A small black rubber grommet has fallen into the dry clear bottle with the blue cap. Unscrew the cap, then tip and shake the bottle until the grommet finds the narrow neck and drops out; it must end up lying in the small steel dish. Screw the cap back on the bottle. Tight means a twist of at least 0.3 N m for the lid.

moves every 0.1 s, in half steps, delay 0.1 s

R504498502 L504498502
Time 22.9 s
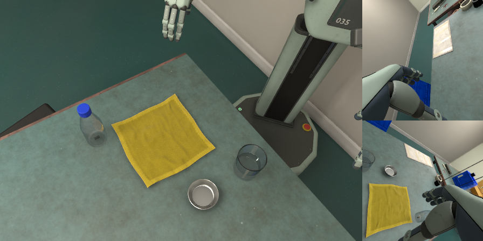C559 R502611387500600500471500404081t513490603i518589604m503590605r489590602e561536404 L576599305500600499530501595080t513510603i518411604m503411605r489410602e642554358

R503500497497502500500
R502502493495506497500
R502508483487512493500
R500514472480520491500
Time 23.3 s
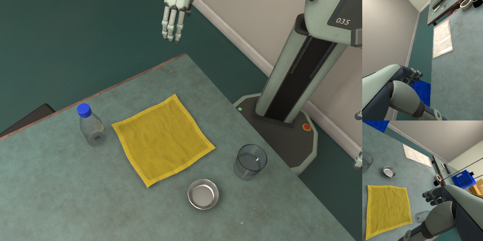C559 R502612385503600495467497406081t513490603i518589604m503590605r489590602e560536405 L576599305501600499530501595080t513510603i518411604m503411605r489410602e642554358

R497520464473528486500
R493526459468532482500
R487530462466534481500
R482534465465536482500
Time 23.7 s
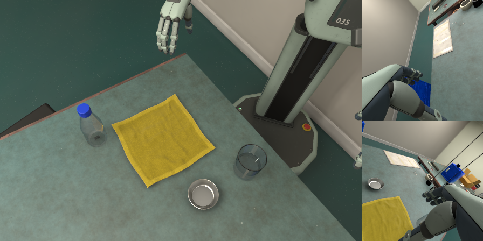C559 R500617376511596473446483417081t513490603i518589604m503590605r489590602e553538405 L576599305501600499530501595080t513510603i518411604m503411605r489410602e642554358

R478538469465536482500
R473540473465536482500
R466542481465536482500e427536502
R463546486465536482500
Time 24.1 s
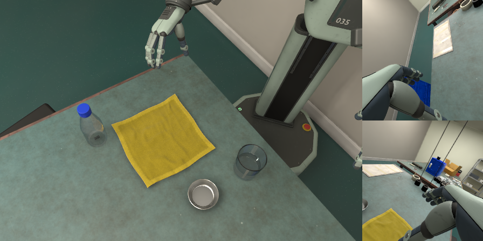C559 R494626369514584447424474440081t513490603i518589604m503590605r489590602e540543406 L576599305501600499530501595080t513510603i518411604m503411605r489410602e642554358

R457548491465536482500
R451550493465536482500
R448554499465536482500e413564539
R443558503465536482500e413570558
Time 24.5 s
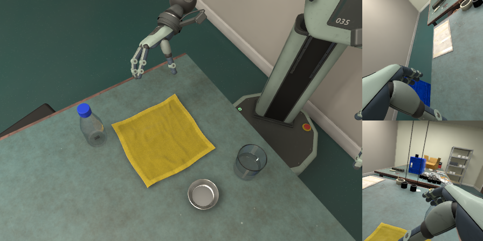C559 R483636367507566425409475468081t513490603i518589604m503590605r489590602e523554412 L576599305501600499530501595080t513510603i518411604m503411605r489410602e642554358

R438560509465536482500e419580558
R433560513465536482500
R429564517466536481500
R424566520466536481500
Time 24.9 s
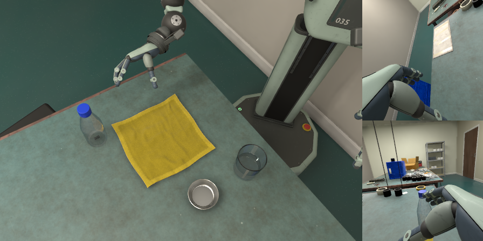C559 R471646368496548412402482495081t513490603i518589604m503590605r489590602e511567421 L576599305501600499530501595080t513510603i518411604m503411605r489410602e642554358

R424562523468534482500 L504500502
R431556525470530486500
R445544521478522489500
R464528516487516493500
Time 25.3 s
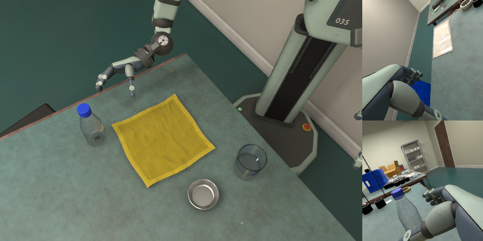C559 R453660372479528406402497521081t513490603i518589604m503590605r489590602e501589433 L576599305501600499530501595080t513510603i518411604m503411605r489410602e642554358

R483512508492510496500
R495504504
hold
hold
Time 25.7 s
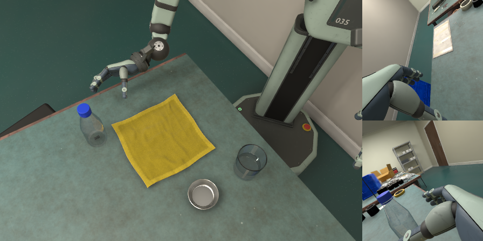C559 R450662373475525406403500525081t513490603i518589604m503590605r489590602e501593435 L576599305501600499530501595080t513510603i518411604m503411605r489410602e642554358

hold
hold
R504496502
R508494501
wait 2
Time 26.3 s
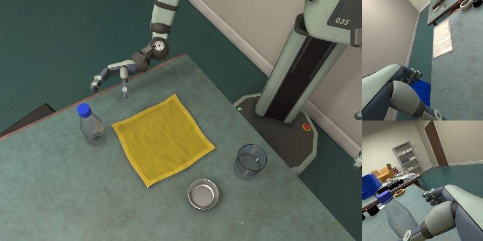C559 R451661373476525406403500525081t513490603i518589604m503590605r489590602e501592435 L576599305501600499530501595080t513510603i518411604m503411605r489410602e642554358

hold
R496504495t500503501i500497501m500497500r500497500
R489510486t500505501i500495501m500495500r500495500
R477522472m500495500
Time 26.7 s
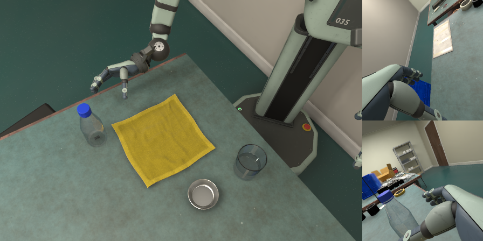C559 R450663371476525406403500525081t513492604i518586605m503587605r490587602e500594435 L576599305501600499530501595080t513510603i518411604m503411605r489410602e642554358

R469528461t500512503i500493502m500495501
R462532456t500501500i500499500m500499500r500499500
R464530449t500499500i500501500
R472526440i500502499
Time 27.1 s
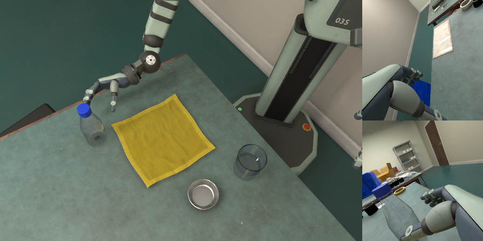C559 R442670362476525406403500525074t513496605i518582606m503584605r490585602e500602429 L576599305501600499530501595080t513510603i518411604m503411605r489410602e642554358

R481522438
R487516446
R490510456
R495502471
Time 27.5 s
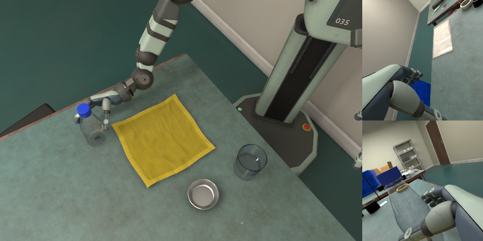C559 R438674350476525406403500525077t513495605i518584605m503584605r490585602e502608418 L576599305501600499530501595080t513510603i518411604m503411605r489410602e642554358

R498498481
hold
hold
hold
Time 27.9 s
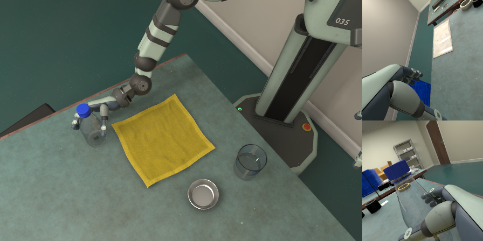C559 R438675348476525406403500525077t513495605i518584605m503584605r490585602e502608417 L576599305501600499530501595080t513510603i518411604m503411605r489410602e642554358

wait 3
R500496503
hold
R503498503
hold
Ri500498500m500498500r500498500
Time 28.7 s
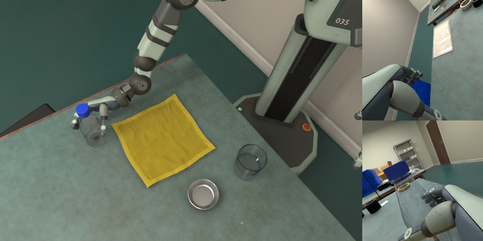C559 R438675348476525406403500525077t513495605i518584605m503584605r490585602e502608417 L576599305501600499530501595080t513510603i518411604m503411605r489410602e642554358

R502496496t500504500i500495500m500495500r500495500
R501496492
R500496490i500496500m500495500r500495500
R499496493t500503500i500496500m500495500r500495500
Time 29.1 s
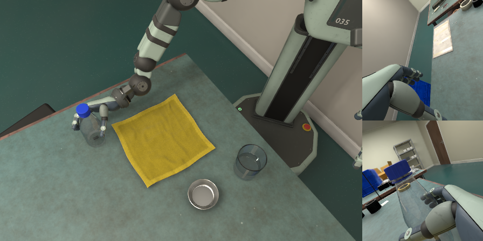C559 R437675347476525406403500525069t513498605i518579605m503580605r490580602e503609416 L576599305501600499530501595080t513510603i518411604m503411605r489410602e642554358

R502496496t500503500i500495500m500495500r500495500
Rt500503500m500495500r500495500
Rt500503500i500496500m500495500r500495500
Rt500503500i500495500m500495500r500495500
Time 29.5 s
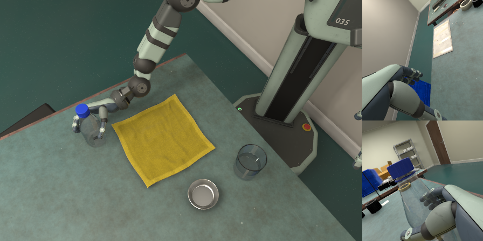C559 R437675346476525406403500525060t513501605i518574605m503574605r490574602e503609415 L576599305501600499530501595080t513510603i518411604m503411605r489410602e642554358

Rt500503500m500495500r500495500
Ri500495500m500495500r500495500
Rt500503500i500495500m500495500r500499500
Rt500498500i500495500m500495500r500501500
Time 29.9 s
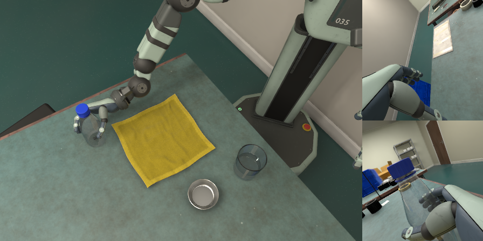C559 R437675346476525406403500525053t513504605i518570605m504569605r490570602e503609415 L576599305501600499530501595080t513510603i518411604m503411605r489410602e642554358

Ri500495500m500495500r500501500
Ri500501500m500498500
Rt501518499i500493499m500497499r500498500
Rt502537494i500484497m500493498r500495500
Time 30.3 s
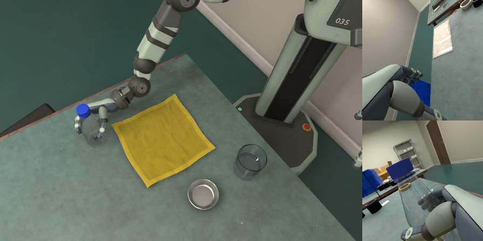C559 R437675346476525406403500525051t512502605i518566605m504565606r490571602e503609415 L576599305501600499530501595080t513510603i518411604m503411605r489410602e642554358

Rt504547486i499475493m500488496r500493499
Rt503539488m500486496r500492499
Rt503538486i499471491m500481494r500492499
Rm501481494r501492499
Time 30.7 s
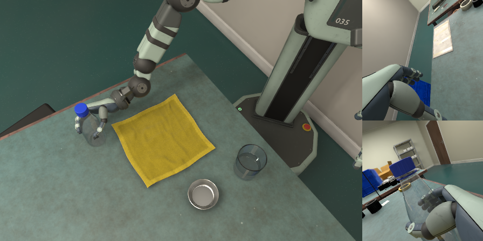C559 R437675346476525406403500525036t514515604i517563604m503564605r489568602e503609415 L576599305501600499530501595080t513510603i518411604m503411605r489410602e642554358

Rr501492499 Lt500499501i500502501m500502500r500502500
R504492502i501475492m501484495r501492499 L504502505500502503500t500495501i500505501m500505500r500505500
R506484501 L505506506499502508500t500492501i500508501m500508500r500509500
R517472496503496503500 L506512511500504516500t500492501i500505500m500506500r500506500e543492480
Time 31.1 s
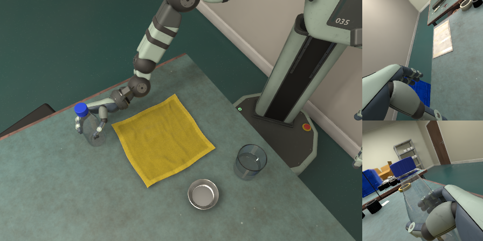C559 R437674346476525406403500525034t514515604i517560604m504561605r490565602e503608416 L576600305499600499530501595080t513507604i518415605m503414605r490413602e645554356

R534466488506490508500 L507516512499506521500t500494500i500505500m500505500r500505500e558494473
R556462477512482511500 L508522517497510525500t500496500i500504500m500505500r500504500
R577462468515476516500 L506526521498512530500t500489501i500507501
R594464460519470520500 L506528521498512532500t500499500i500501500m500501500r500501500
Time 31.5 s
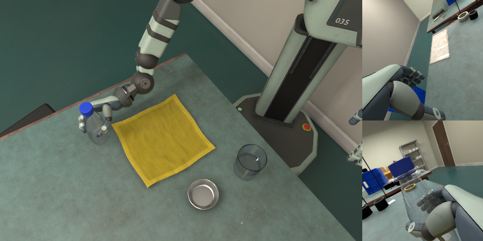C559 R443669343481529406402495518034t514515603i518560604m504561605r490565602e502603417 L576603307487599498534506594067t513500604i518421605m503420605r490419602e655553352

R605466458520466522500 L506528521498510532500i500500499m500501500r500501500
R612466458522462524500 L506528521498510532500i500498499
R615468461525462524500 L505528522498510532500
R615470464525464524500 L505528522498512532500
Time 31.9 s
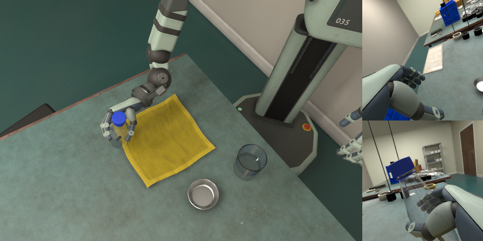C559 R468661334500542409403476490033t514515603i518560604m504561605r490565602e505589411 L576610312462592499539517590063t513498605i518422605m503422605r490421602e673560342

R616470468522464524500 L506528521500512531500
R617470470522462524500 L508528519500512531500
R619470473523462525500 L506530521498510532500
R620472477523462525500 L504530520498510532500
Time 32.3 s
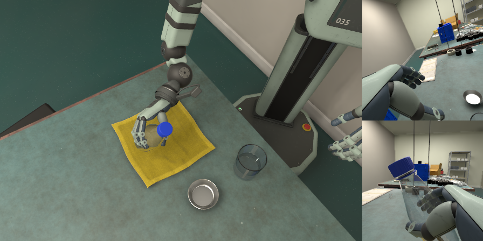C559 R492656328513558419415464461033t514515603i518560604m504561605r490565602e512578403 L576616316442581502542527587064t513499604i518422605m503422605r490422602e684571336

R621474481525462524500 L505530519497512531500
R622476486525462524500 L505530519497512531500
R622476489525462524500 L505530519498510532500e537590483
R623478493523464525500t501537487 L504528517498510530500e528586487
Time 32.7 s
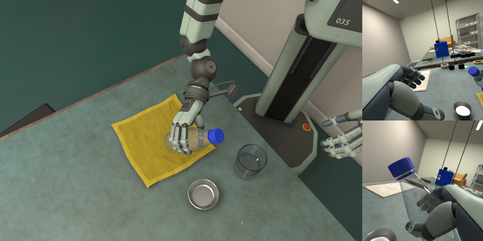C559 R514652325520572433433460437033t514515603i518560604m504561605r490565602e520568397 L576621320428569506542537583064t513499604i518422605m503422605r490422602e690582333

R621478497522464524500 L504522515499508524500e522574492
R612480502520468522500 L504514512499506518500e510550497
R596482504519472518500 L502508509500504513500e506532498
R571488505513480513500 L501504507
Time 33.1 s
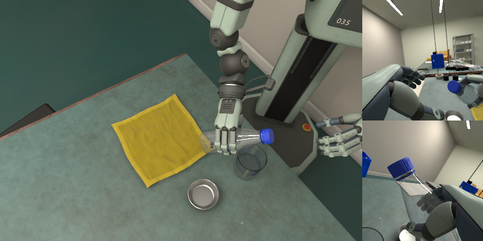C559 R541649325521586453461463415033t513515603i518560604m504561605r490565602e541552391 L576626323417555510539545580064t513499604i518422605m503422605r490422602e695597331

R544492503508486507500
R518498503
R504498502501498502500
L498498501498500501500
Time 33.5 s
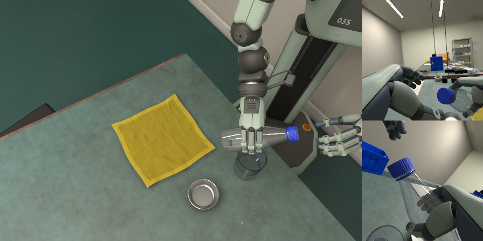C559 R549648326521589459470466411033t513515603i518560604m504561605r490565602e546550390 L576626323416553510539545580064t513499604i518422605m503422605r490422602e695598331

L501498502
hold
hold
hold
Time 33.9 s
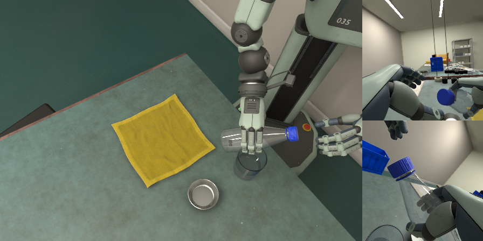C559 R549648326520589460471466411033t513515603i518560604m504561605r490565602e546550390 L576626323416553510539546580064t513499604i518422605m503422605r490422602e695598331

hold
R498500501 L501498504
hold
hold
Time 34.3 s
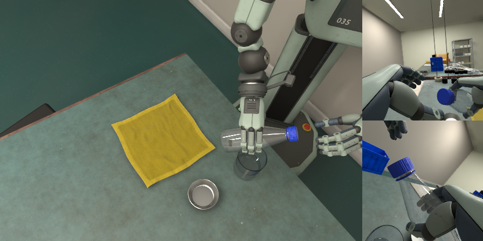C559 R548648326520589459471466411033t513515603i518560604m504561605r490565602e546550390 L576626323416553510539546580064t513499604i518422605m503422605r490422602e695598331

hold
L500500503481512502500t500496500i500505500m500504500r500504500
L497502505461524506500t500495500i500506500m500505500r500505500
L494504505436538510500t500495500m500505500r500505500
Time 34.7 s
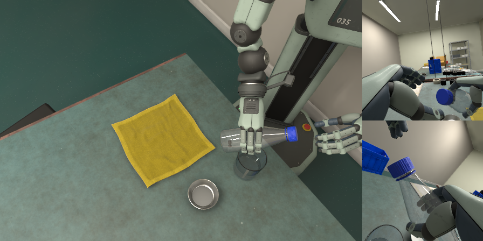C559 R548648326520589459471466411033t513515603i518560604m504561605r490565602e546550390 L575626324416553510544556570058t513496605i518426605m504425605r490425602e695600331

L489504506419550514500t500489500i500507501m500503500
Rt503537487m500484494r500492498 L485508507407556516500t500499500i500501500m500501500e471522493
L482510509405556516500e456514490
L479512509403556514500e442502488
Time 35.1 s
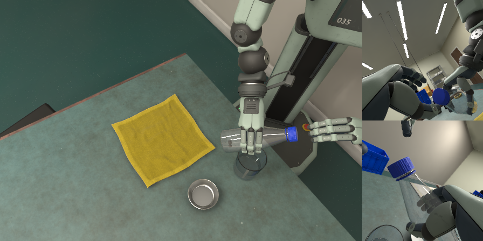C559 R548648326520589459471466411033t513515603i518560604m503561605r490565602e546550390 L572628324414551510551586505050t513492605i518429605m504428605r490427602e690604330

L479510509402558512500t500502500
L479510509404558511500
L481512508405556510500
L482508507406554512500
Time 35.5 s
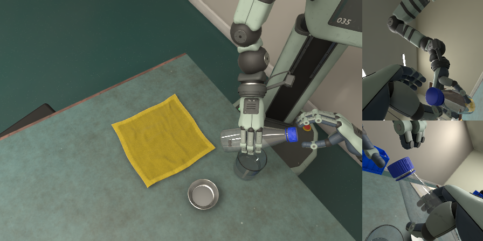C559 R548648326520589460471466411033t513515603i518560604m503561605r490565602e546550390 L568630325414550510535572439053t513493605i518428605m504428605r490427602e679602329

L485508504411552511500
L491506505428544507500
L495502504448532506500
L498500504473516504500
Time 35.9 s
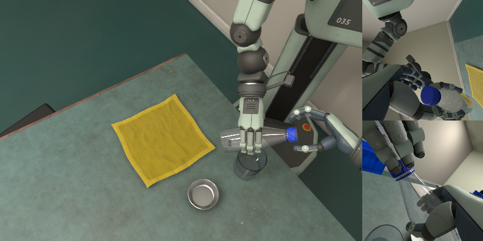C559 R548648326520589459470466411033t513515603i518560604m503561605r490565602e546550390 L565632326414550510501522403053t513493605i518428605m504428605r490427602e661594331

hold
hold
L504498502500500500500
hold
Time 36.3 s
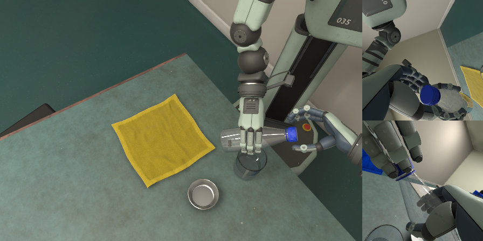C559 R548648326520589459471466411033t513515603i518560604m503561605r490565602e546550390 L565632326414550510499518402053t513493605i518428605m504428605r490427602e660593331

Lt500499500i500503500m500502500r500502500
L503498500t500495500i500506500m500505500r500505500
L503498497r500505500
Lt500495500i500505500m500505500r500505500
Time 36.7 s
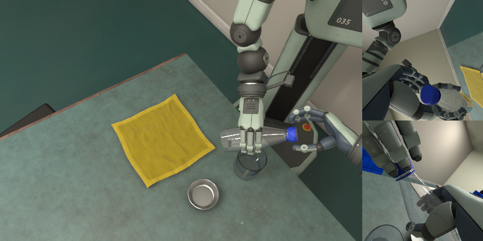C559 R548648326520589459470466411033t513515603i518560604m503561605r490565602e546550390 L565632325414550510499518402045t513490605i518433605m504431605r490431602e660593331

Lt500496500i500505500m500505500r500505500
L501498502t500496500i500505500m500505500r500505500
Lt500496500m500505500r500505500
Lt500496500i500504500m500505500r500505500
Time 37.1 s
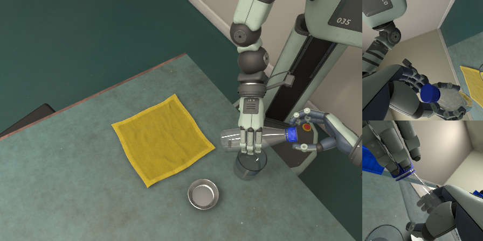C559 R548648326520589459470466411033t513515603i518560604m503561605r490565602e546550390 L565632325414550510499518402037t513486605i518438605m504436605r490436602e660593331

Lt500496500i500504500m500505500r500505500
Lt500496500m500505500r500505500
Lt500495500i500499500m500505500r500505500
Lt499500500m500505500r500505500
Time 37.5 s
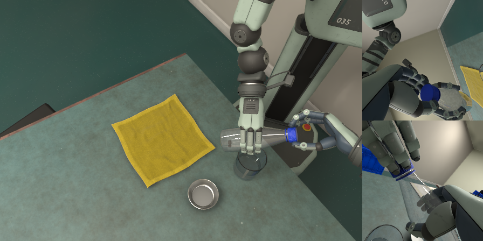C559 R548648326520589460470466411033t513515604i518560604m503561605r490565602e546550390 L565632325414550510499518402028t513483605i518440605m504442605r490442602e660593331

Lt500493498i500503499m500502499r500504500
Lt501480494i500512497m500505497
Lt502477493i500513497m500506497
Ri499477493m501484493 Lt502476493i499513497m500508497
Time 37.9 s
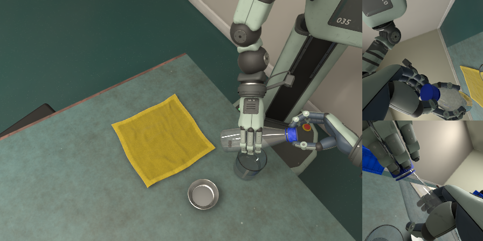C559 R548648326520589460471466411033t513515604i518560604m503561605r490565602e546550390 L565632325414550510499518402025t513480604i518441605m503442605r490446602e660593331

L503498503502498499500t502475492i499515496m500509497
L503498503514492499500t502474491i499516496m501510497r500501500
L503498503529482497500i499517495
L504500502547472495500t503473490m501511496
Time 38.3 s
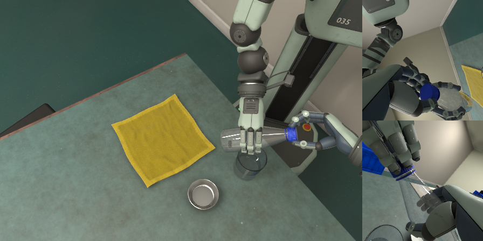C559 R548648326520589459471466411033t513514604i518560605m504561605r490565602e546550390 L565632325414550510505528404024t512479604i518441605m504442605r490447602e662595330

L504500502561464492500t504472489i499517495r500501500
L504498502568460491500i499518495
L504498502568460491500t504471489e553540493
L503500503556468493500t503471488i499519494m500512496
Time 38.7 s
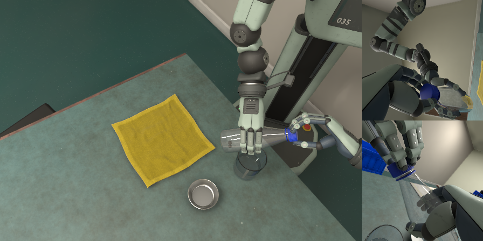C559 R548648326520589459471466411033t513514604i518560605m504561605r490565602e546550390 L565632325414551510530565431024t513479604i518441605m503442605r490448602e671602329

L503500503540476496500t503470488
L501498502522486498500t503470487i499520493
Lt503469487m501512495
hold
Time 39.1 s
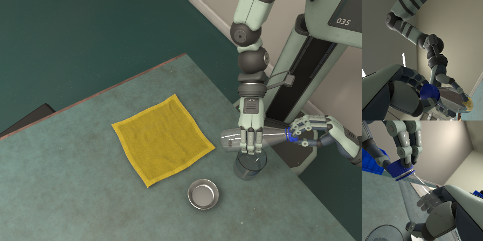C559 R548648326520589459471466411033t513514604i518560605m504561605r490565602e546550390 L565632325414550510539577449024t513478604i519441605m503443605r490448602e676605329

Lt503468486i498521493m501513495
L501498502503498500500
L503498503517490499500t503469487i498520493m501512495
L503498503536478497500t503471488i498519493
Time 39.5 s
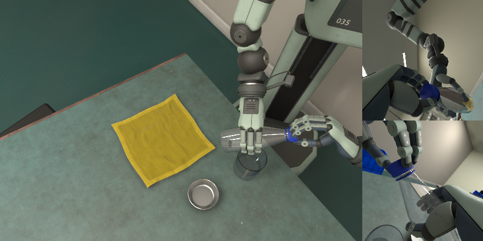C559 R548648326520589459471466411033t513514604i518560605m504561605r490565602e546550390 L565632325414550510539578451024t513479604i519442605m503443605r490448602e676605329

L503498503561464492500t503472489i498518494m501511496
L503498503579454490500
L503498503586448489500t503473490
L503498503589448489500i499517495
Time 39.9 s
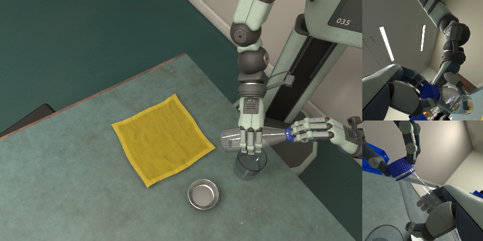C559 R548648326520589459471466411033t513514604i518560605m504561605r490565602e546550390 L565632325414550510551585511024t513479604i518442605m503443605r490448602e684609329

L503498503589448489500e518514503
L501498502589446489500
L501498502584448489500t503474491
L500498503581452489500e483476495
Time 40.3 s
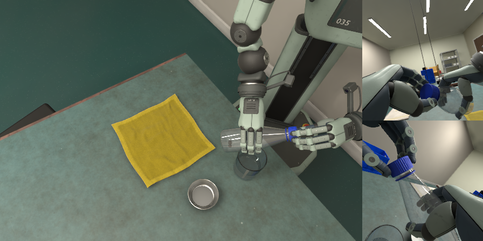C559 R548648326520589459471466411033t513514603i518559605m504561605r490565602e546550391 L566632325414550510540553575024t513479604i518441605m503443605r490448602e686609330

L500498503573458492500
L501498502566460493500
L501496502561462492500
L501498502562464491500
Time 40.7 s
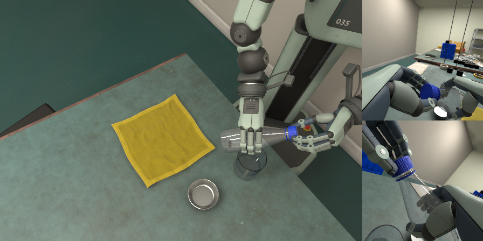C559 R548648326520589459471466411033t513514603i518559605m504561605r490565602e546550391 L565632326414550510517508598024t513479604i518441605m503443605r490448602e679604329

L500498500565462491500e428476504
L501498502569458490500
L501500502578454488500e430440513
L501500502586450489500e448410519
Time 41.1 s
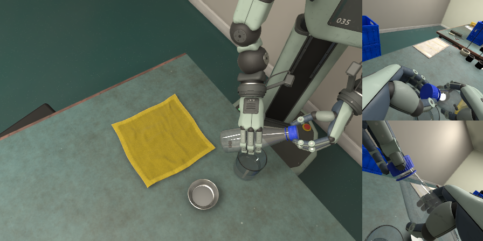C559 R548648326520589459471466411033t513514603i518559605m504561605r490565602e546550391 L565631325414550510488460591024t513479604i518441605m503443605r490448602e665596330

L503498500591446488500e459402526
L504496502591446488500e467420526
L503498500591446488500e469450522
L503498500591448488500e468472518
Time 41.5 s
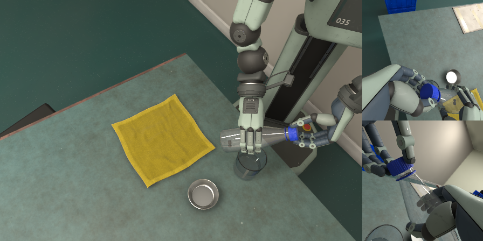C559 R548648326520589459470466411033t513514603i518559605m504561605r490565602e546550391 L566631325414550509456419539024t513479604i518441605m503443605r490448602e658580335

L503498500591448488500e467490514
L501500502589448489500e466504509
L503500503589448489500e467514506
L504498502591448491500e470522504
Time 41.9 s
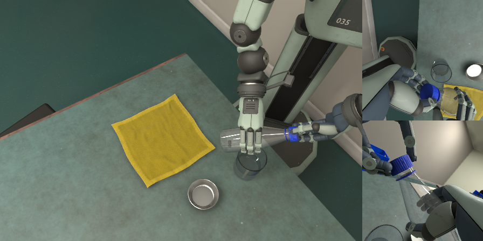C559 R548648326520589460470466411033t513514603i518559605m504561605r490565602e546550390 L565631325414551509449421466024t513479604i518441605m503443605r490448602e651579337

L506498501591448491500
L507498502588450491500e485544494
L508498501573460492500
L508498501552470494500e510532490
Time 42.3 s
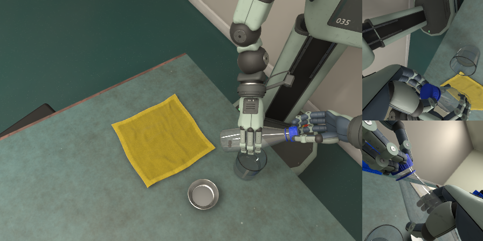C559 R548648326520589460470466411033t513514603i518559605m504561605r490565602e546550391 L566631324414551510467462414024t513479604i518441605m503443605r490448602e648587336

L505498503527484496500
L507498505510494500500
L504498505
hold
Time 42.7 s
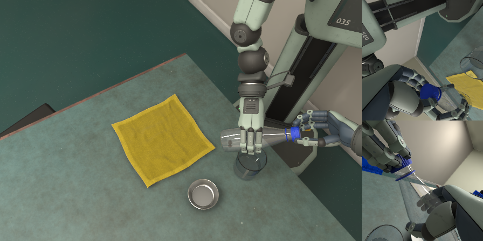C559 R548648326520589459471466411033t513514603i518559605m504561605r490565602e546550391 L567631324414551510474474407024t513479604i518441605m503443605r490448602e651590334

L503498503
R500500503 L510494502
R497502503 L515492503
R493504503 L520490502
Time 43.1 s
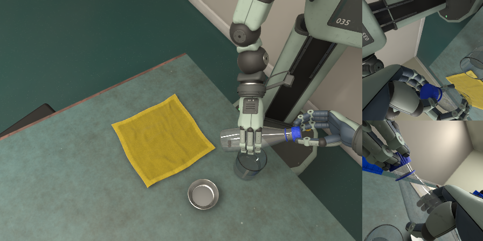C559 R548648326520589459471466411033t513514603i518559605m504561605r490565602e545550391 L568630324414550510474474407024t513479604i518441605m503443605r490448602e652590334

R488506502 L517490502
R480512501500500503500 L511492501
R469518497499500506500
R452528488500500510500
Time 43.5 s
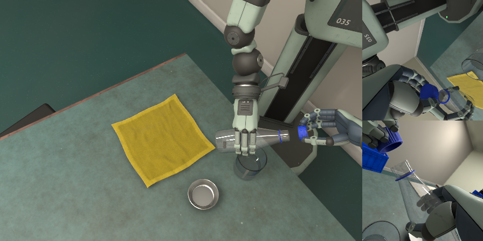C559 R543651325519589459471465411033t513514603i518559605m504561605r490565602e542553390 L570629324414550510474473407024t513479604i518441605m503443605r490448602e654589333

R437534479499502514500 L503500503
R423542472498502520500
R412546468499502524500
R408550469500502526500
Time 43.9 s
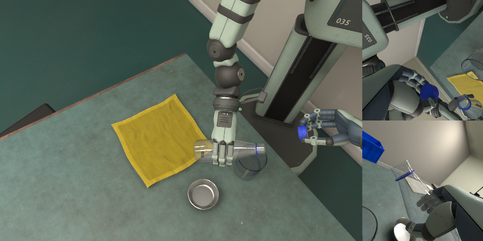C559 R527660319507591459475461411033t513514603i518559605m504561605r490565602e536563385 L570629324414550510474474407024t513479604i518441605m503443605r490448602e654589333

R408550469499502527500
R408550472499502527500 Lt502475491i498518494
R407548475499502527500t503537488m500484493
R416544478499502524500
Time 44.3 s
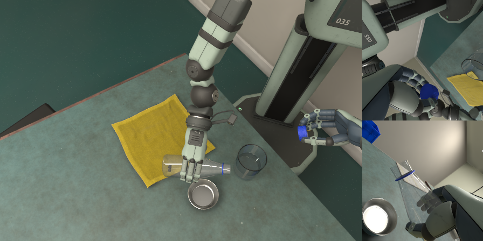C559 R507670313490590458482457412033t513514604i518559605m504561605r490565602e531577380 L570629324414550510474474407024t513479604i517441605m503443605r490448602e654589333

R429538483498502520500
R452526488497500515500
R469516494499500511500
R487506497
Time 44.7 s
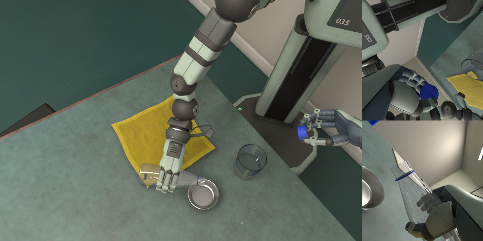C559 R495677309479588457487454412033t514514604i518559605m504561605r490564601e529587378 L569629324414551510474474407024t514479604i517441605m503443605r490448602e654589333

hold
hold
hold
hold
hold
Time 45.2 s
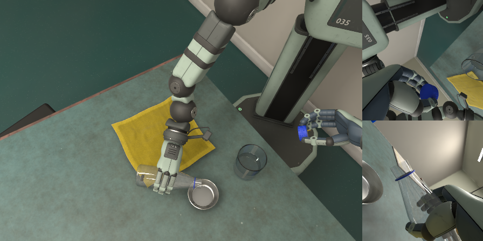C559 R495678309479588457487454412033t514514604i518559605m504561605r490564601e529587378 L570629324414550510474474407024t514479604i517441605m503443605r490448602e654589333

R504496502 L507498505
hold
hold
Lt501475491
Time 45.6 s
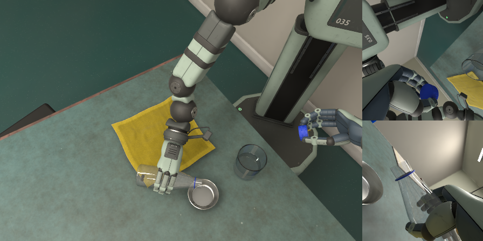C559 R495677309479588457487454412033t514514604i518559605m504561605r490564601e529587378 L570629324414550510474474407024t513479604i517441605m503443605r490448602e654589333

hold
R503498500
R503496500501500507500
R503496497501500514500
R503494495502500524500
R503494495504500533500
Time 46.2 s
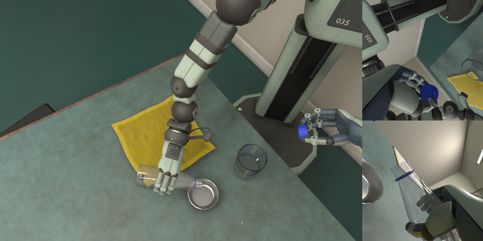C559 R495677309473586458490454412033t514514604i518559605m504561605r490564601e531587376 L570629324414550510474474407024t513479604i517441605m503443605r490448602e654589333

R506492495505500537500 L503500503
R507490497506500539500
R507488499506500539500
R507488499505502537500
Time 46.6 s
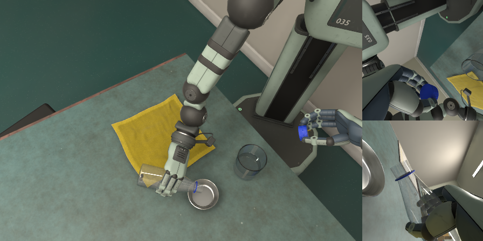C559 R495676308451578460502455411033t514514604i518559605m504560605r490564601e537586372 L570629324414550510473474407024t513479604i517441605m503443605r490448602e654589333

R510488500505502535500 Lt500475491
R511488501504500533500
R513486500504500530500
R513488500504500530500
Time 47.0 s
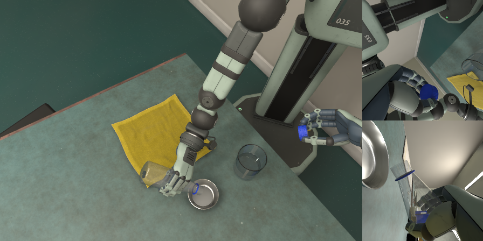C559 R495673307434565462512460409033t514514604i518559605m504560605r490564601e541585370 L570629324414550510474474407024t512479604i517442605m503443605r490448602e654589333

R513488500504500530500
R513486500504500527500
R514476499503502526500
R514472501503502526500
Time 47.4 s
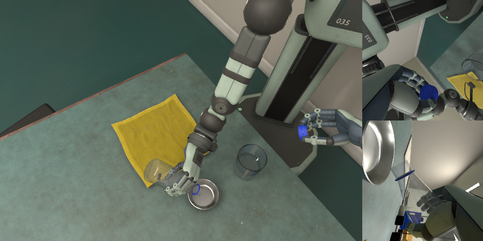C559 R497671307422551464520466408033t514514604i518559605m504560605r490564601e543585369 L570629324414550510474474407024t512479604i517442605m503443605r490448602e654589333

R511486501502500522500
R508502501501500514500
R504498502501500507500
R503488503
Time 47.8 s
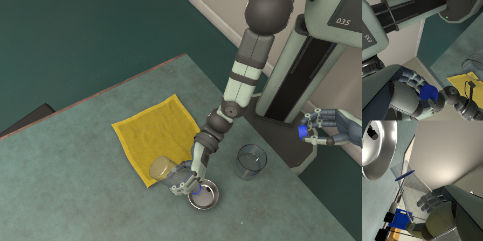C559 R499668307416540465524470408033t514514604i518559605m504560605r490564601e543586369 L570629324414550510474474407024t512479604i517442605m503443605r490448602e654589333

R501494502 L504498505
R501508502
R501512502
hold
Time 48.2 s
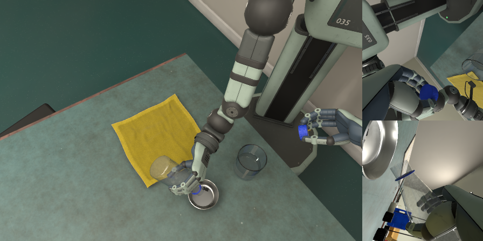C559 R499668307415540465524470408033t514514604i518559605m504560605r490564601e543586369 L570629324414550510474473407024t512479604i517442605m503443605r490448602e654589333

hold
hold
R500498503499500496500 Lt503475491
R497502503498500488500
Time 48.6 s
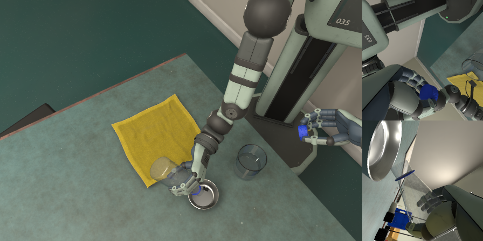C559 R499669307416540465524470408033t514514604i518559605m504560605r490564601e543587369 L570629324414550510474474407024t512479604i517442605m503443605r490448602e654589333

R491508502497500477500
R488510502495500465500
R485512504493500457500
R485514504494498451500
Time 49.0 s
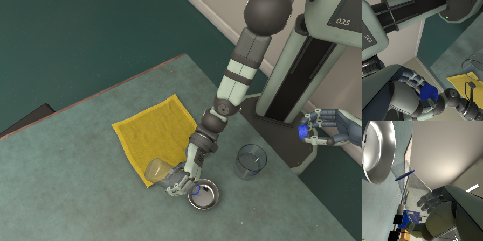C559 R497672307427558463516462409033t514514604i518559605m504560605r490564601e542586370 L570629324414550510474474407024t512479604i517442605m503443605r490448602e654589333

R485514504494498448500
R488512504494500448500t501537488m501483493r500492498
R492510506493500449500
R499508508493500449500
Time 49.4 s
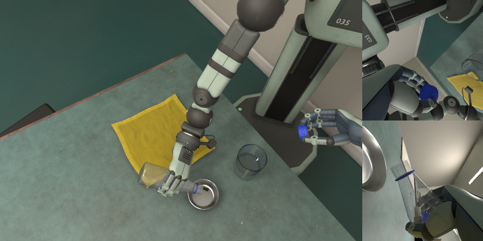C559 R495676308452579460501455411033t513514604i518559605m505560605r490564601e537586372 L570629324414550510474474407024t512479604i517442605m503443605r490448602e654589333

R512498511494500451500
R528486516495498453500
R550470521496498460500
R573460526498498466500
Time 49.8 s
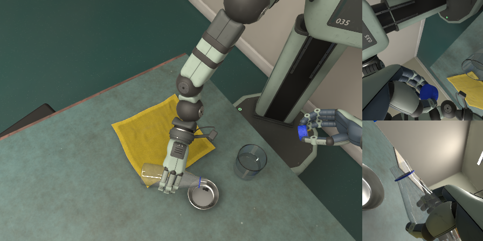C559 R499675310478588458487454412033t513514604i519559605m505560605r490564601e533584376 L570629324414550510473474407024t512479604i517442605m503443605r490448602e654589333

R592448528500498469500
R602444531502498470500e519428523
R606442532502498470500
R604442537501498473500
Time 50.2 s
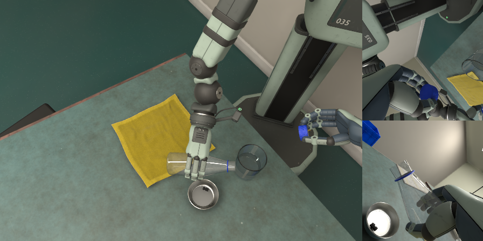C559 R521663317501591458477459412033t513514604i519559605m505560605r490564601e536567382 L570629324414550510474474407024t512479604i517442605m503443605r490448602e654589333

R601444539501498473500
R597446537500496474500
R584452530500496477500t503537488m499484493
R567460523499496483500
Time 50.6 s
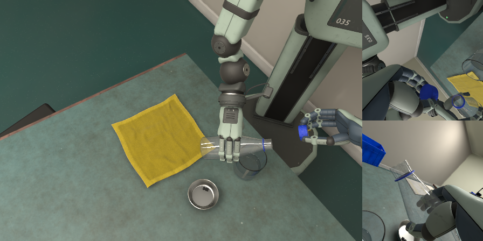C559 R540652324517589458472464411033t513514604i519559605m505560605r490564601e541555388 L570629324414550510473474407024t512479604i517442605m503443605r490448602e654589333

R550472514498496488500
R533482506
R520488502
R513492500
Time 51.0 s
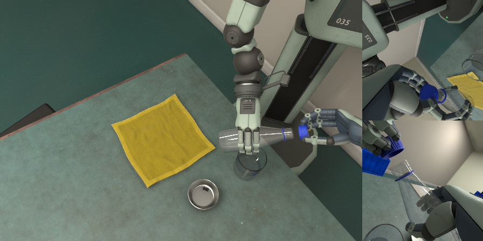C559 R548648326523588458472465411033t513514604i518559605m504560604r490564601e544551390 L570629324414550510473474407024t512479604i517442605m503443605r490448602e654589333

hold
hold
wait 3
R500500503
hold
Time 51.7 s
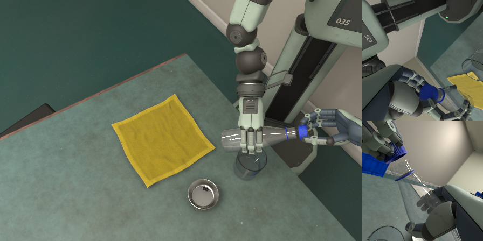C559 R549648326523588458472465411033t513514604i518559605m504560604r490564601e545551390 L570629324414550510474474407024t512479604i517442605m503443605r490448602e654589333

hold
hold
L501502504
L499504508
L498504510
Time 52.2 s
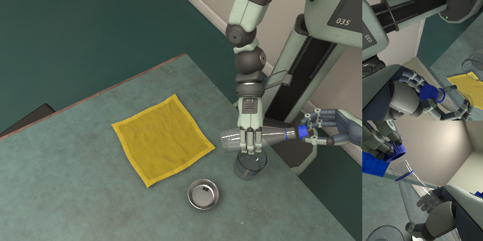C559 R548648326523588458472465411033t513514604i518559605m504560604r490564601e544551390 L570629324414550510474474407024t512479604i517442605m503443605r490448602e654589333

L499504508
hold
hold
L503498503
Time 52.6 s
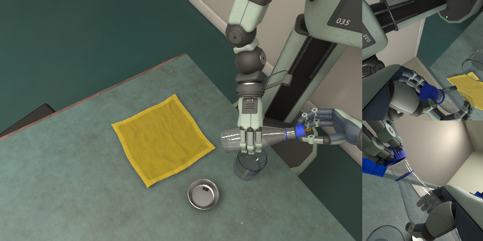C559 R548648326523588458472465411033t513514604i518559605m504560604r490564601e544551390 L569630325414550510474474407024t512479604i517442605m503443605r490448602e654590333

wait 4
L501500504
L498500504
L498502504
L497502503
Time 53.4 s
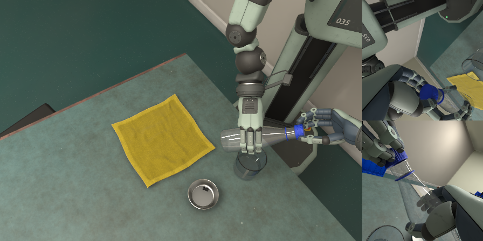C559 R548648326523588458472465411033t513514604i518559605m504560604r490564601e545551390 L568630325414550510473474407024t512479604i517442605m503443605r490448602e653590333

L497504503
L498502504
hold
L501500504
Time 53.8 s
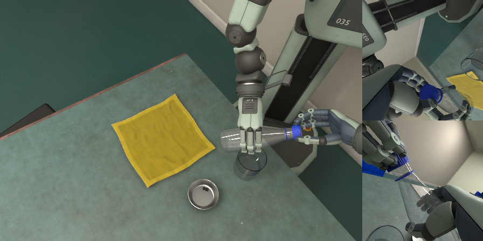C559 R548648326523588458472465411033t513514604i518559605m504560604r490564601e545551390 L567631325414550510473474407024t512479604i517442605m503443605r490448602e652591334

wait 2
L500500503t503475492i500518494
L495502504
L495504504
L498502504496502501500
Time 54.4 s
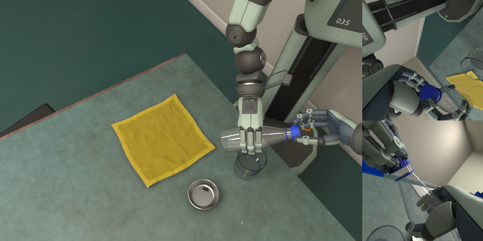C559 R548648326523588458472465411033t513514604i518559605m504560604r490564601e545551390 L566631325414550510474474407024t513480604i518442605m503443605r490448602e651591334

L501500504481510502500
L501498504463522505500
L501498504439536508500
L501498504421546510500
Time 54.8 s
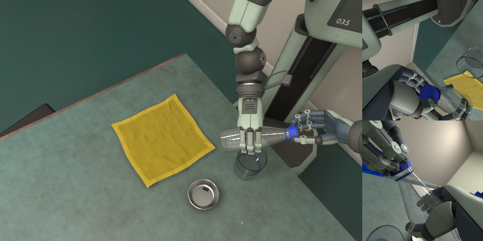C559 R548648326523588458472465411033t513514604i518559605m504560604r490564601e544551390 L566632325414550510465457417024t513480604i518442605m503444605r490448602e650585335

L501498504411552511500
L503498503408552510500
L501498502411552511500
L501498502411552511500
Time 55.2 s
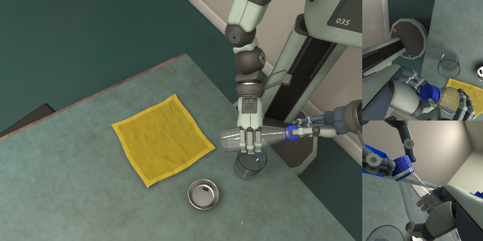C559 R548648326523588458472465411033t513514604i518559605m504560604r490564601e544551390 L566632326414550510449418475024t513480604i518442605m503444605r490448602e655574338

L501498502409552512500
L501498504409552512500
L501498504409552512500
L500498503411552511500
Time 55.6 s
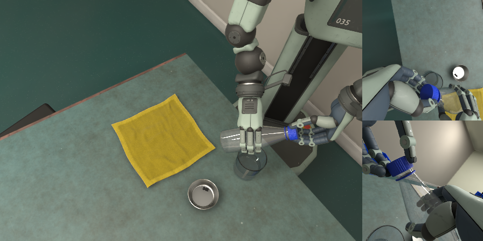C559 R548648326523588458472465411033t513514604i518559605m504560604r490564601e544551390 L566632326414550510460422548024t513480605i518442605m503444605r490448602e659566341

L501498502411552511500e514494499
L501498502412552512500
L503500503415550512500
L503500503418546513500
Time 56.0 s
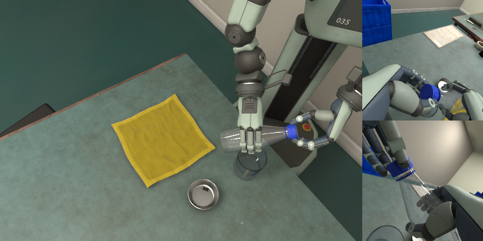C559 R548648326523588458472465411033t513514604i518559604m504560604r490564601e544551390 L565632326414551511492467594024t513480604i518442605m503444605r490448602e663566340

L503498503424542510500
L501498502432538509500
L501500502439536508500
L501500502438538509500
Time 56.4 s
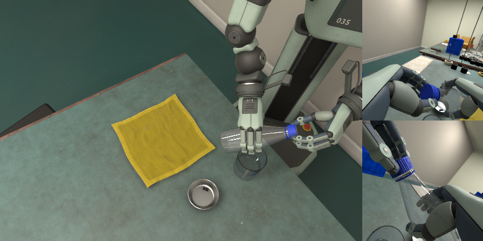C559 R548648326523588458472465411033t512514604i518559604m504560604r490564601e544552390 L565632326414551510522518596024t513480605i518442605m503444605r490448602e667571336

L501498502435538509500
L501498502431540510500e488552482
L501498502422546512500
R501498502 L501498502412552512500
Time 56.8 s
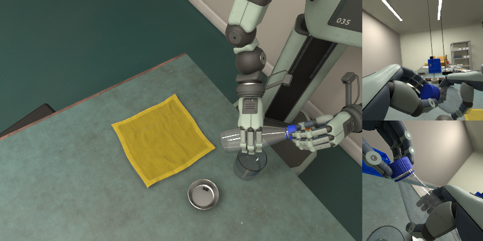C559 R548648326523588458472465411033t513514604i519559605m504560604r490564601e544551390 L566632326414551510543559569024t513480605i518442605m503444605r490448602e665580333

L501498502408554513500
Ri498477492r501492498 L503498503408554513500
L503500503409554512500e486538496
L503500503411552511500e499542493
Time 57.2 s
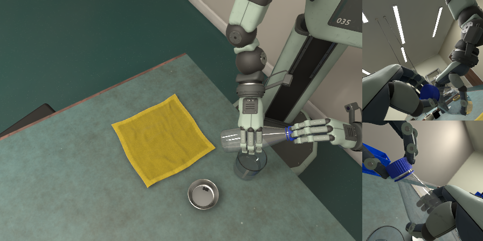C559 R549648326523588458472465411033t513514604i517559604m504560604r490564601e544551390 L566632326414550510550586500024t513480605i518442605m503444605r490448602e661588332

L504500502428542510500
Ri500478493m501484493 L504498502448530506500e495524497
L503498503471518503500
hold
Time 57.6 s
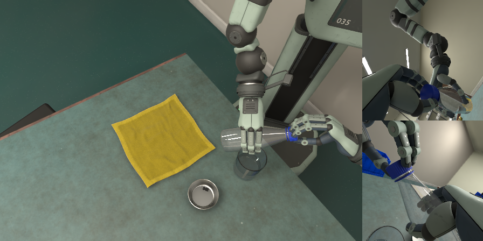C559 R549648326522588458472465411033t513514603i516559604m504560604r490564601e544551390 L566632326414550510539577449024t515480605i517442605m503444605r490448602e660593331

Lt498474491m501509496
hold
L503498503497500500500t498469488i499520492m501510495
L503498503488506502500t500461481i500525489m501513494
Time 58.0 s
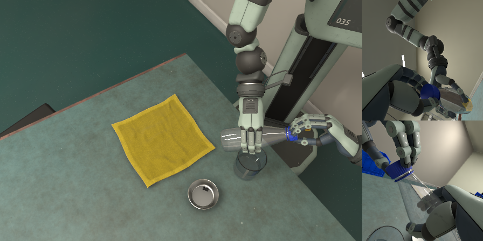C559 R549648326522588458472464411033t513514603i516559604m505560604r490564601e544551390 L566632325414550510538575446024t515480605i517442605m503444605r490448602e660593331

L503498503477514503500t500460480i500526489m501514494e494514499
L503500503471518503500
R501498502502500499500 L503498503471518503500
L503498503480512501500t498460480
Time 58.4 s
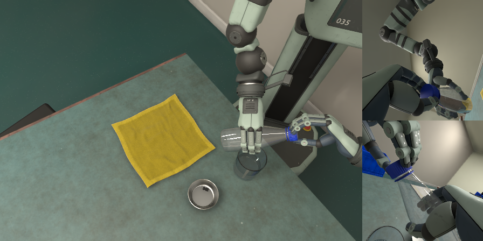C559 R549648326522588458472464411033t513514603i516559604m505560604r490563601e544551390 L565632325414550510529565430023t518479604i514442605m502445605r490448602e658595331

R500498503 Lt496461480
L504500505
L504500505498500501500t493461480i502527488
hold
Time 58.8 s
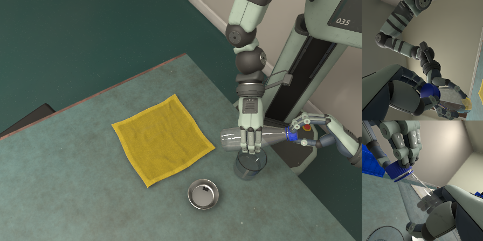C559 R549648326522588458472464411032t513514603i516559604m505560604r491563601e544552390 L565632326414550510528562427023t519479604i515442605m502445605r490448602e658594331

hold
Rt504531490i501481494r500493499 L501500502486508501500e504512499
L501500502474514500500
L503500500479510499500
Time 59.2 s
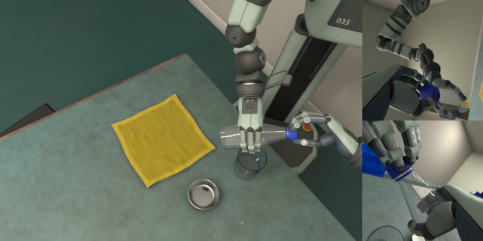C559 R548648326522588458472464411024t513519603i517556603m505555602r491560600e544552390 L565632326414550511523557421023t515479604i520442605m503443605r490448602e658596331

R503498503r500493498 L503500503489504499500
L503500503494502499500
hold
hold
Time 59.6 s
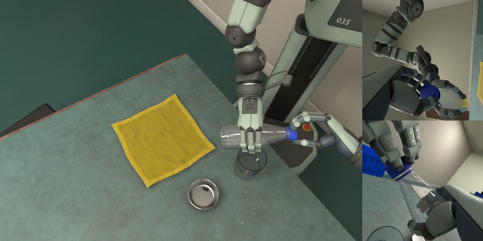C559 R548648326522588457471464411024t513519603i517556603m505555602r491559600e544552390 L566632326414550511522554419023t515479605i520442605m502444605r490448602e658595331

L501500502490504500500
L501500502484508500500
hold
hold
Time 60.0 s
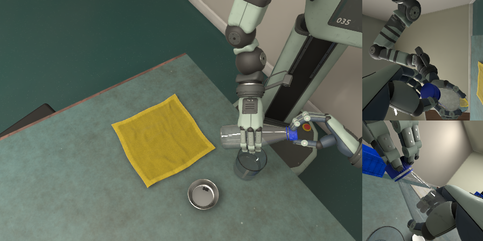C559 R548648326522588457471464411024t513519603i517556603m505555602r490559600e544552390 L565632325414550511519550416023t515479604i520442605m503444605r490448602e657596331

hold
Lt496478493i497514495m501508497
L504500505t501500500i500501500m500501500
Rm499490496 Lt500501500i501500500m500499500r500499500
Li501500500
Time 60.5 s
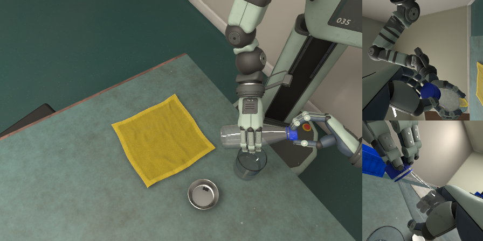C559 R549648326522588458472464411024t513518603i518555603m505555602r490559600e544552390 L566632326414550510519550415026t516482605i520440605m502444605r490448602e657595332

L503498503497500500500t499500499i501500500m500498500r500498500
Li500499500m500498500r500498500
Lt499504499i501496500m500494500r500494500
Lt498508500i499490500m501490500r500489500
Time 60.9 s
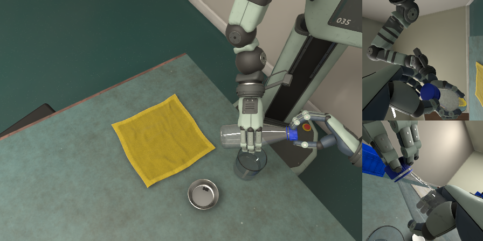C559 R548648326523588458472465411024t513519603i517555603m504555603r490559600e544551390 L566632326414551510519549415030t516483604i520439605m502441605r490445602e657595332

Lt497510500i498488500m501487500r500488500
L504496502t498510500i498488500m501488500r500487500
L508494501i498492500r500489500
L516490500i499497500m500497500
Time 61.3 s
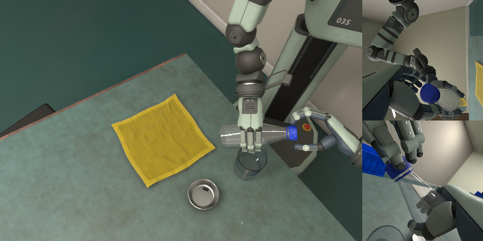C559 R548648326523588459472465411024t513519603i517555603m504554603r490559600e544551390 L566632325414551510519549415055t513493604i519425605m503427605r490430602e657594332

L528484500i499500500e528490493
L538478500i500502500e539484491
L543474499i500502500e542480494
L540476499
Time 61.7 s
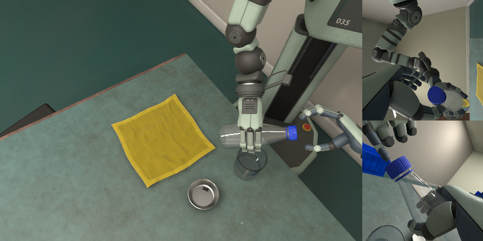C559 R549648326523588459472465411024t513519603i517555603m504554603r490559600e544551390 L573628325414550510519549415056t513495604i518426605m503426605r490426602e664590331

L533480499
L521488501
L510494502
hold
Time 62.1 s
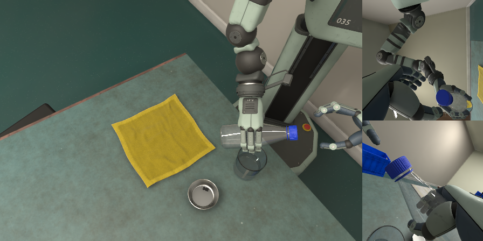C559 R549648326523588459472465411024t513519603i517555603m504554603r490559600e544551390 L577626324414550510519549415056t513495604i518426605m503426605r490426602e667587331

hold
hold
R488500502497504497500 L503498503
R472502500494508492500
R445506498489514486500
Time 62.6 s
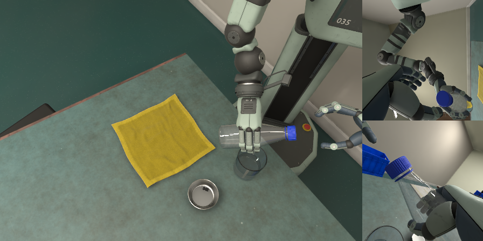C559 R547648326523587457470465411024t513519603i517555603m504554603r490559600e544552390 L577625324414550510519549415056t513495604i518426605m503426605r490426602e668587331

R421510497482520481500
R396516499477526475500
R385516501475528472500
R380518504473530470500
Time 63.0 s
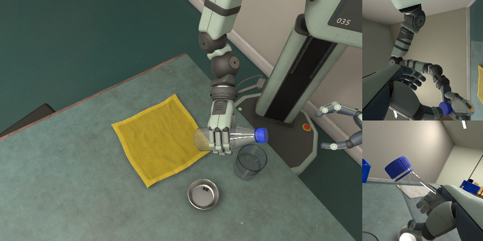C559 R526650324529575440448460425024t513519603i517555603m504554603r490559600e524565395 L577626324414551510519549415056t513495604i518426605m503426605r490426602e668587331

R381518509473530470500
R382520513473530470500
R383518515473530470500
R384520519475530472500
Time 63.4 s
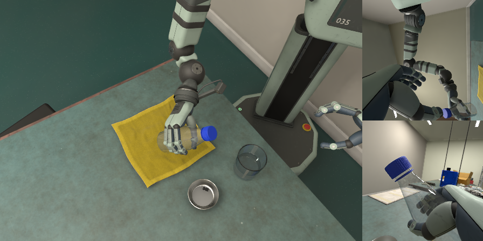C559 R501654325529555422425462446024t513519603i517555603m504554603r490559600e510581403 L577625324414551510519549415056t513495604i518426605m503426605r490426602e668587331

R385520524476530473500
R386522528476530473500
R389522531476528473500
R388524534476528473500
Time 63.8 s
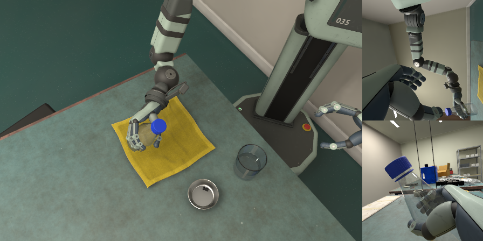C559 R476659329520536409410471469024t513519603i517555603m504554603r490559600e504596410 L577625324414551510519549415056t513495604i518426605m503426605r490426602e668587331

R389524538476528473500t505531490m500491496
R391524540477528475500
R395522542478526476500
R405526538480524478500
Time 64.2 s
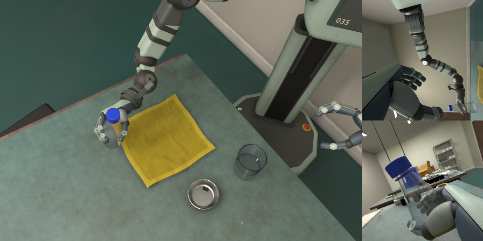C559 R453664336507517402401486490024t514519603i517555603m504554603r490558600e503609415 L577625324414551510519549415056t513495604i518426605m503426605r490426602e668587331

R420528534484522480500
R443530525487516484500
R464530516492510491500
R485528507495504497500
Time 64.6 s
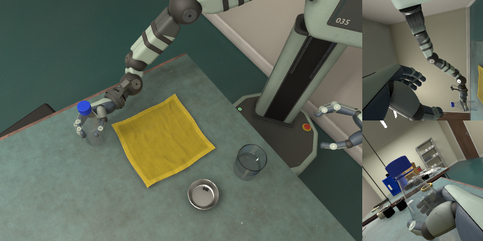C559 R439670342498508400400497502024t514519603i517555603m504554603r490558600e504619415 L577625324414551510519549415056t513495604i518426605m503426605r490426602e668587331

R497520503
R503512500500502500500
R504504502
R506500501t503531490m500492497r499494498
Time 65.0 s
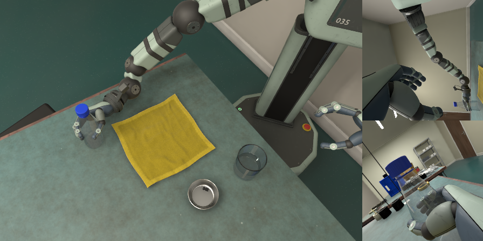C559 R438674342496507400400498504024t514519603i517555603m504554603r490558600e507627414 L577625324414551510519549415056t513495604i518426605m503426605r490426602e668587331

hold
hold
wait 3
R506494501
hold
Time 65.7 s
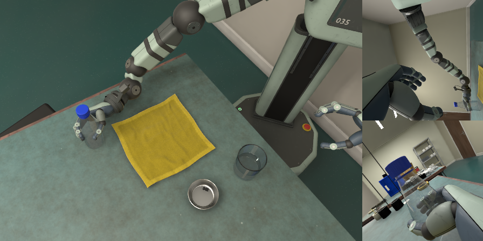C559 R438674342496507400400498504024t513519603i517555603m504554603r489558600e507626414 L577625324414551510519549415056t513495604i518426605m503426605r490426602e668587331

R504494502
hold
hold
R504496502t502524494i500486496m500494498r501495498
R504496505t500508499i500495499m500498499r500498500
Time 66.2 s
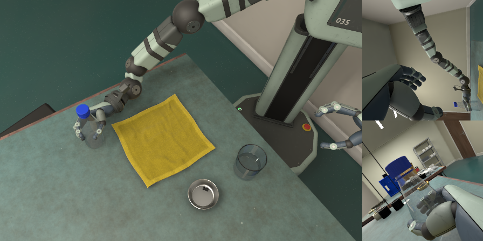C559 R438674342496507400400498504024t513519603i517555603m504554603r489558600e507626414 L577625324414551510519549415056t513495604i518426605m503426605r490426602e668587331

Rt500499500i500501500m500501500r500501500
hold
Rt501501500m500501500r500501500
Rt501502500i500499500r500501500
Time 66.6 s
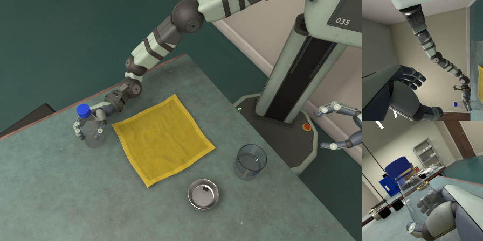C559 R438674342496507400400498504031t513514603i517559604m504556603r489560601e507626414 L577625324414551510519549415056t513495604i518426605m503426605r490426602e668587331

Rt501501500i500501500m500503500r500503500
Rt500497501i500506501m500510501r500508500
R504496502t500493501i500513501m500517501r500513501
Rt500488501i500517501m500516501r500513501
Rt500485500i500520499m500514501r500512501
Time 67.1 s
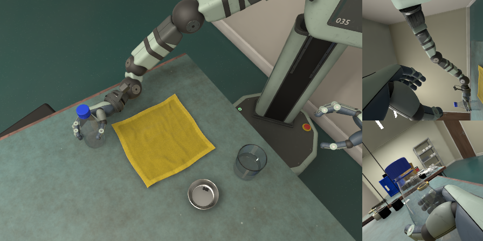C559 R438674342496507400400498504049t513507604i518569605m504568604r489570601e507626414 L577625324414551510519549415056t513495604i518426605m503426605r490426602e668587331

R504496505t500484499i500519498m500512501r500510500
R503496507i500509500m500512501r500511500
R504496512t500495499i500504500m500509500r500509500
R504494520i500499501r500506500
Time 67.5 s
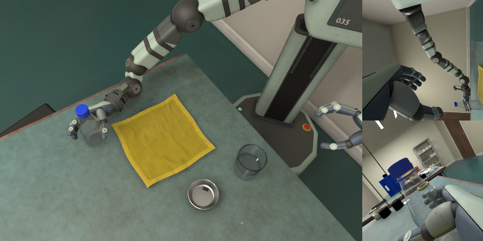C559 R438674343496507400400498504081t513490603i518589604m504584606r489584602e506625415 L577625324414551510519549415056t513495604i518426605m503426605r490426602e668587331

R504492530t500501501
R504490540m500501500
R507488546
R506482555
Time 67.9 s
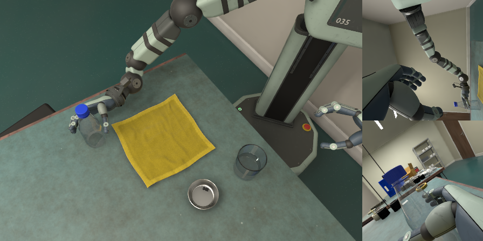C559 R438673350496507400400498504081t513491604i518588605m504587605r489588602e504622419 L577625324414551510519549415056t513495604i518426605m503426605r490426602e668587331

R505474560
R507468559
R506464555
R506468542
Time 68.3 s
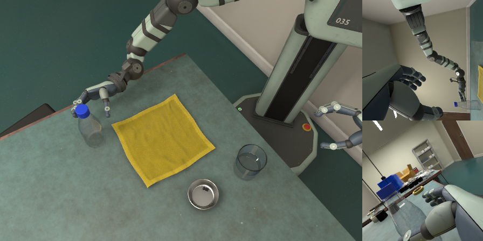C559 R439668361496507400400498504081t513491604i518588605m504588605r489588602e501615427 L577625324414551510519549415056t513495604i518426605m503426605r490426602e668587331

R504476527
R504486512
hold
hold
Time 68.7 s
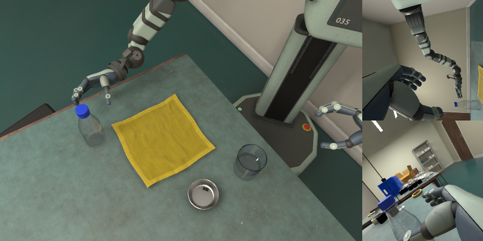C559 R439664366496507400400498504081t513491604i518588605m504588605r489588602e501612431 L577625324414551510519549415056t513495604i518426605m503426605r490426602e668587331

hold
hold
hold
hold
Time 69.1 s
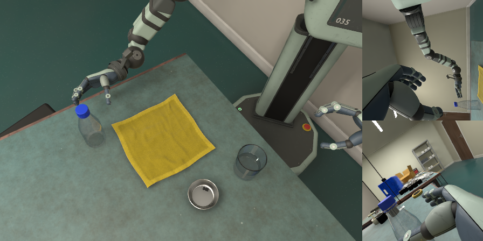C559 R439664366496507400400498503081t513491604i518588605m504588605r489588602e501612430 L577625324414551510519549415056t513495604i518426605m503426605r490426602e668587331

hold
hold
hold
hold
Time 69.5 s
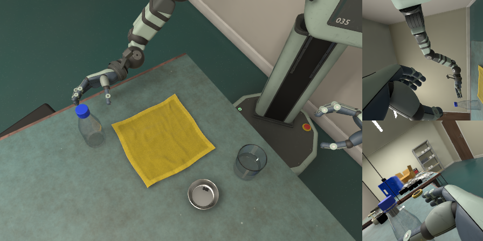C559 R439664366496507400400498503081t513491604i518588605m504588605r489588602e501612430 L577625324414551510519549415056t513495604i518426605m503426605r490426602e668587331

done
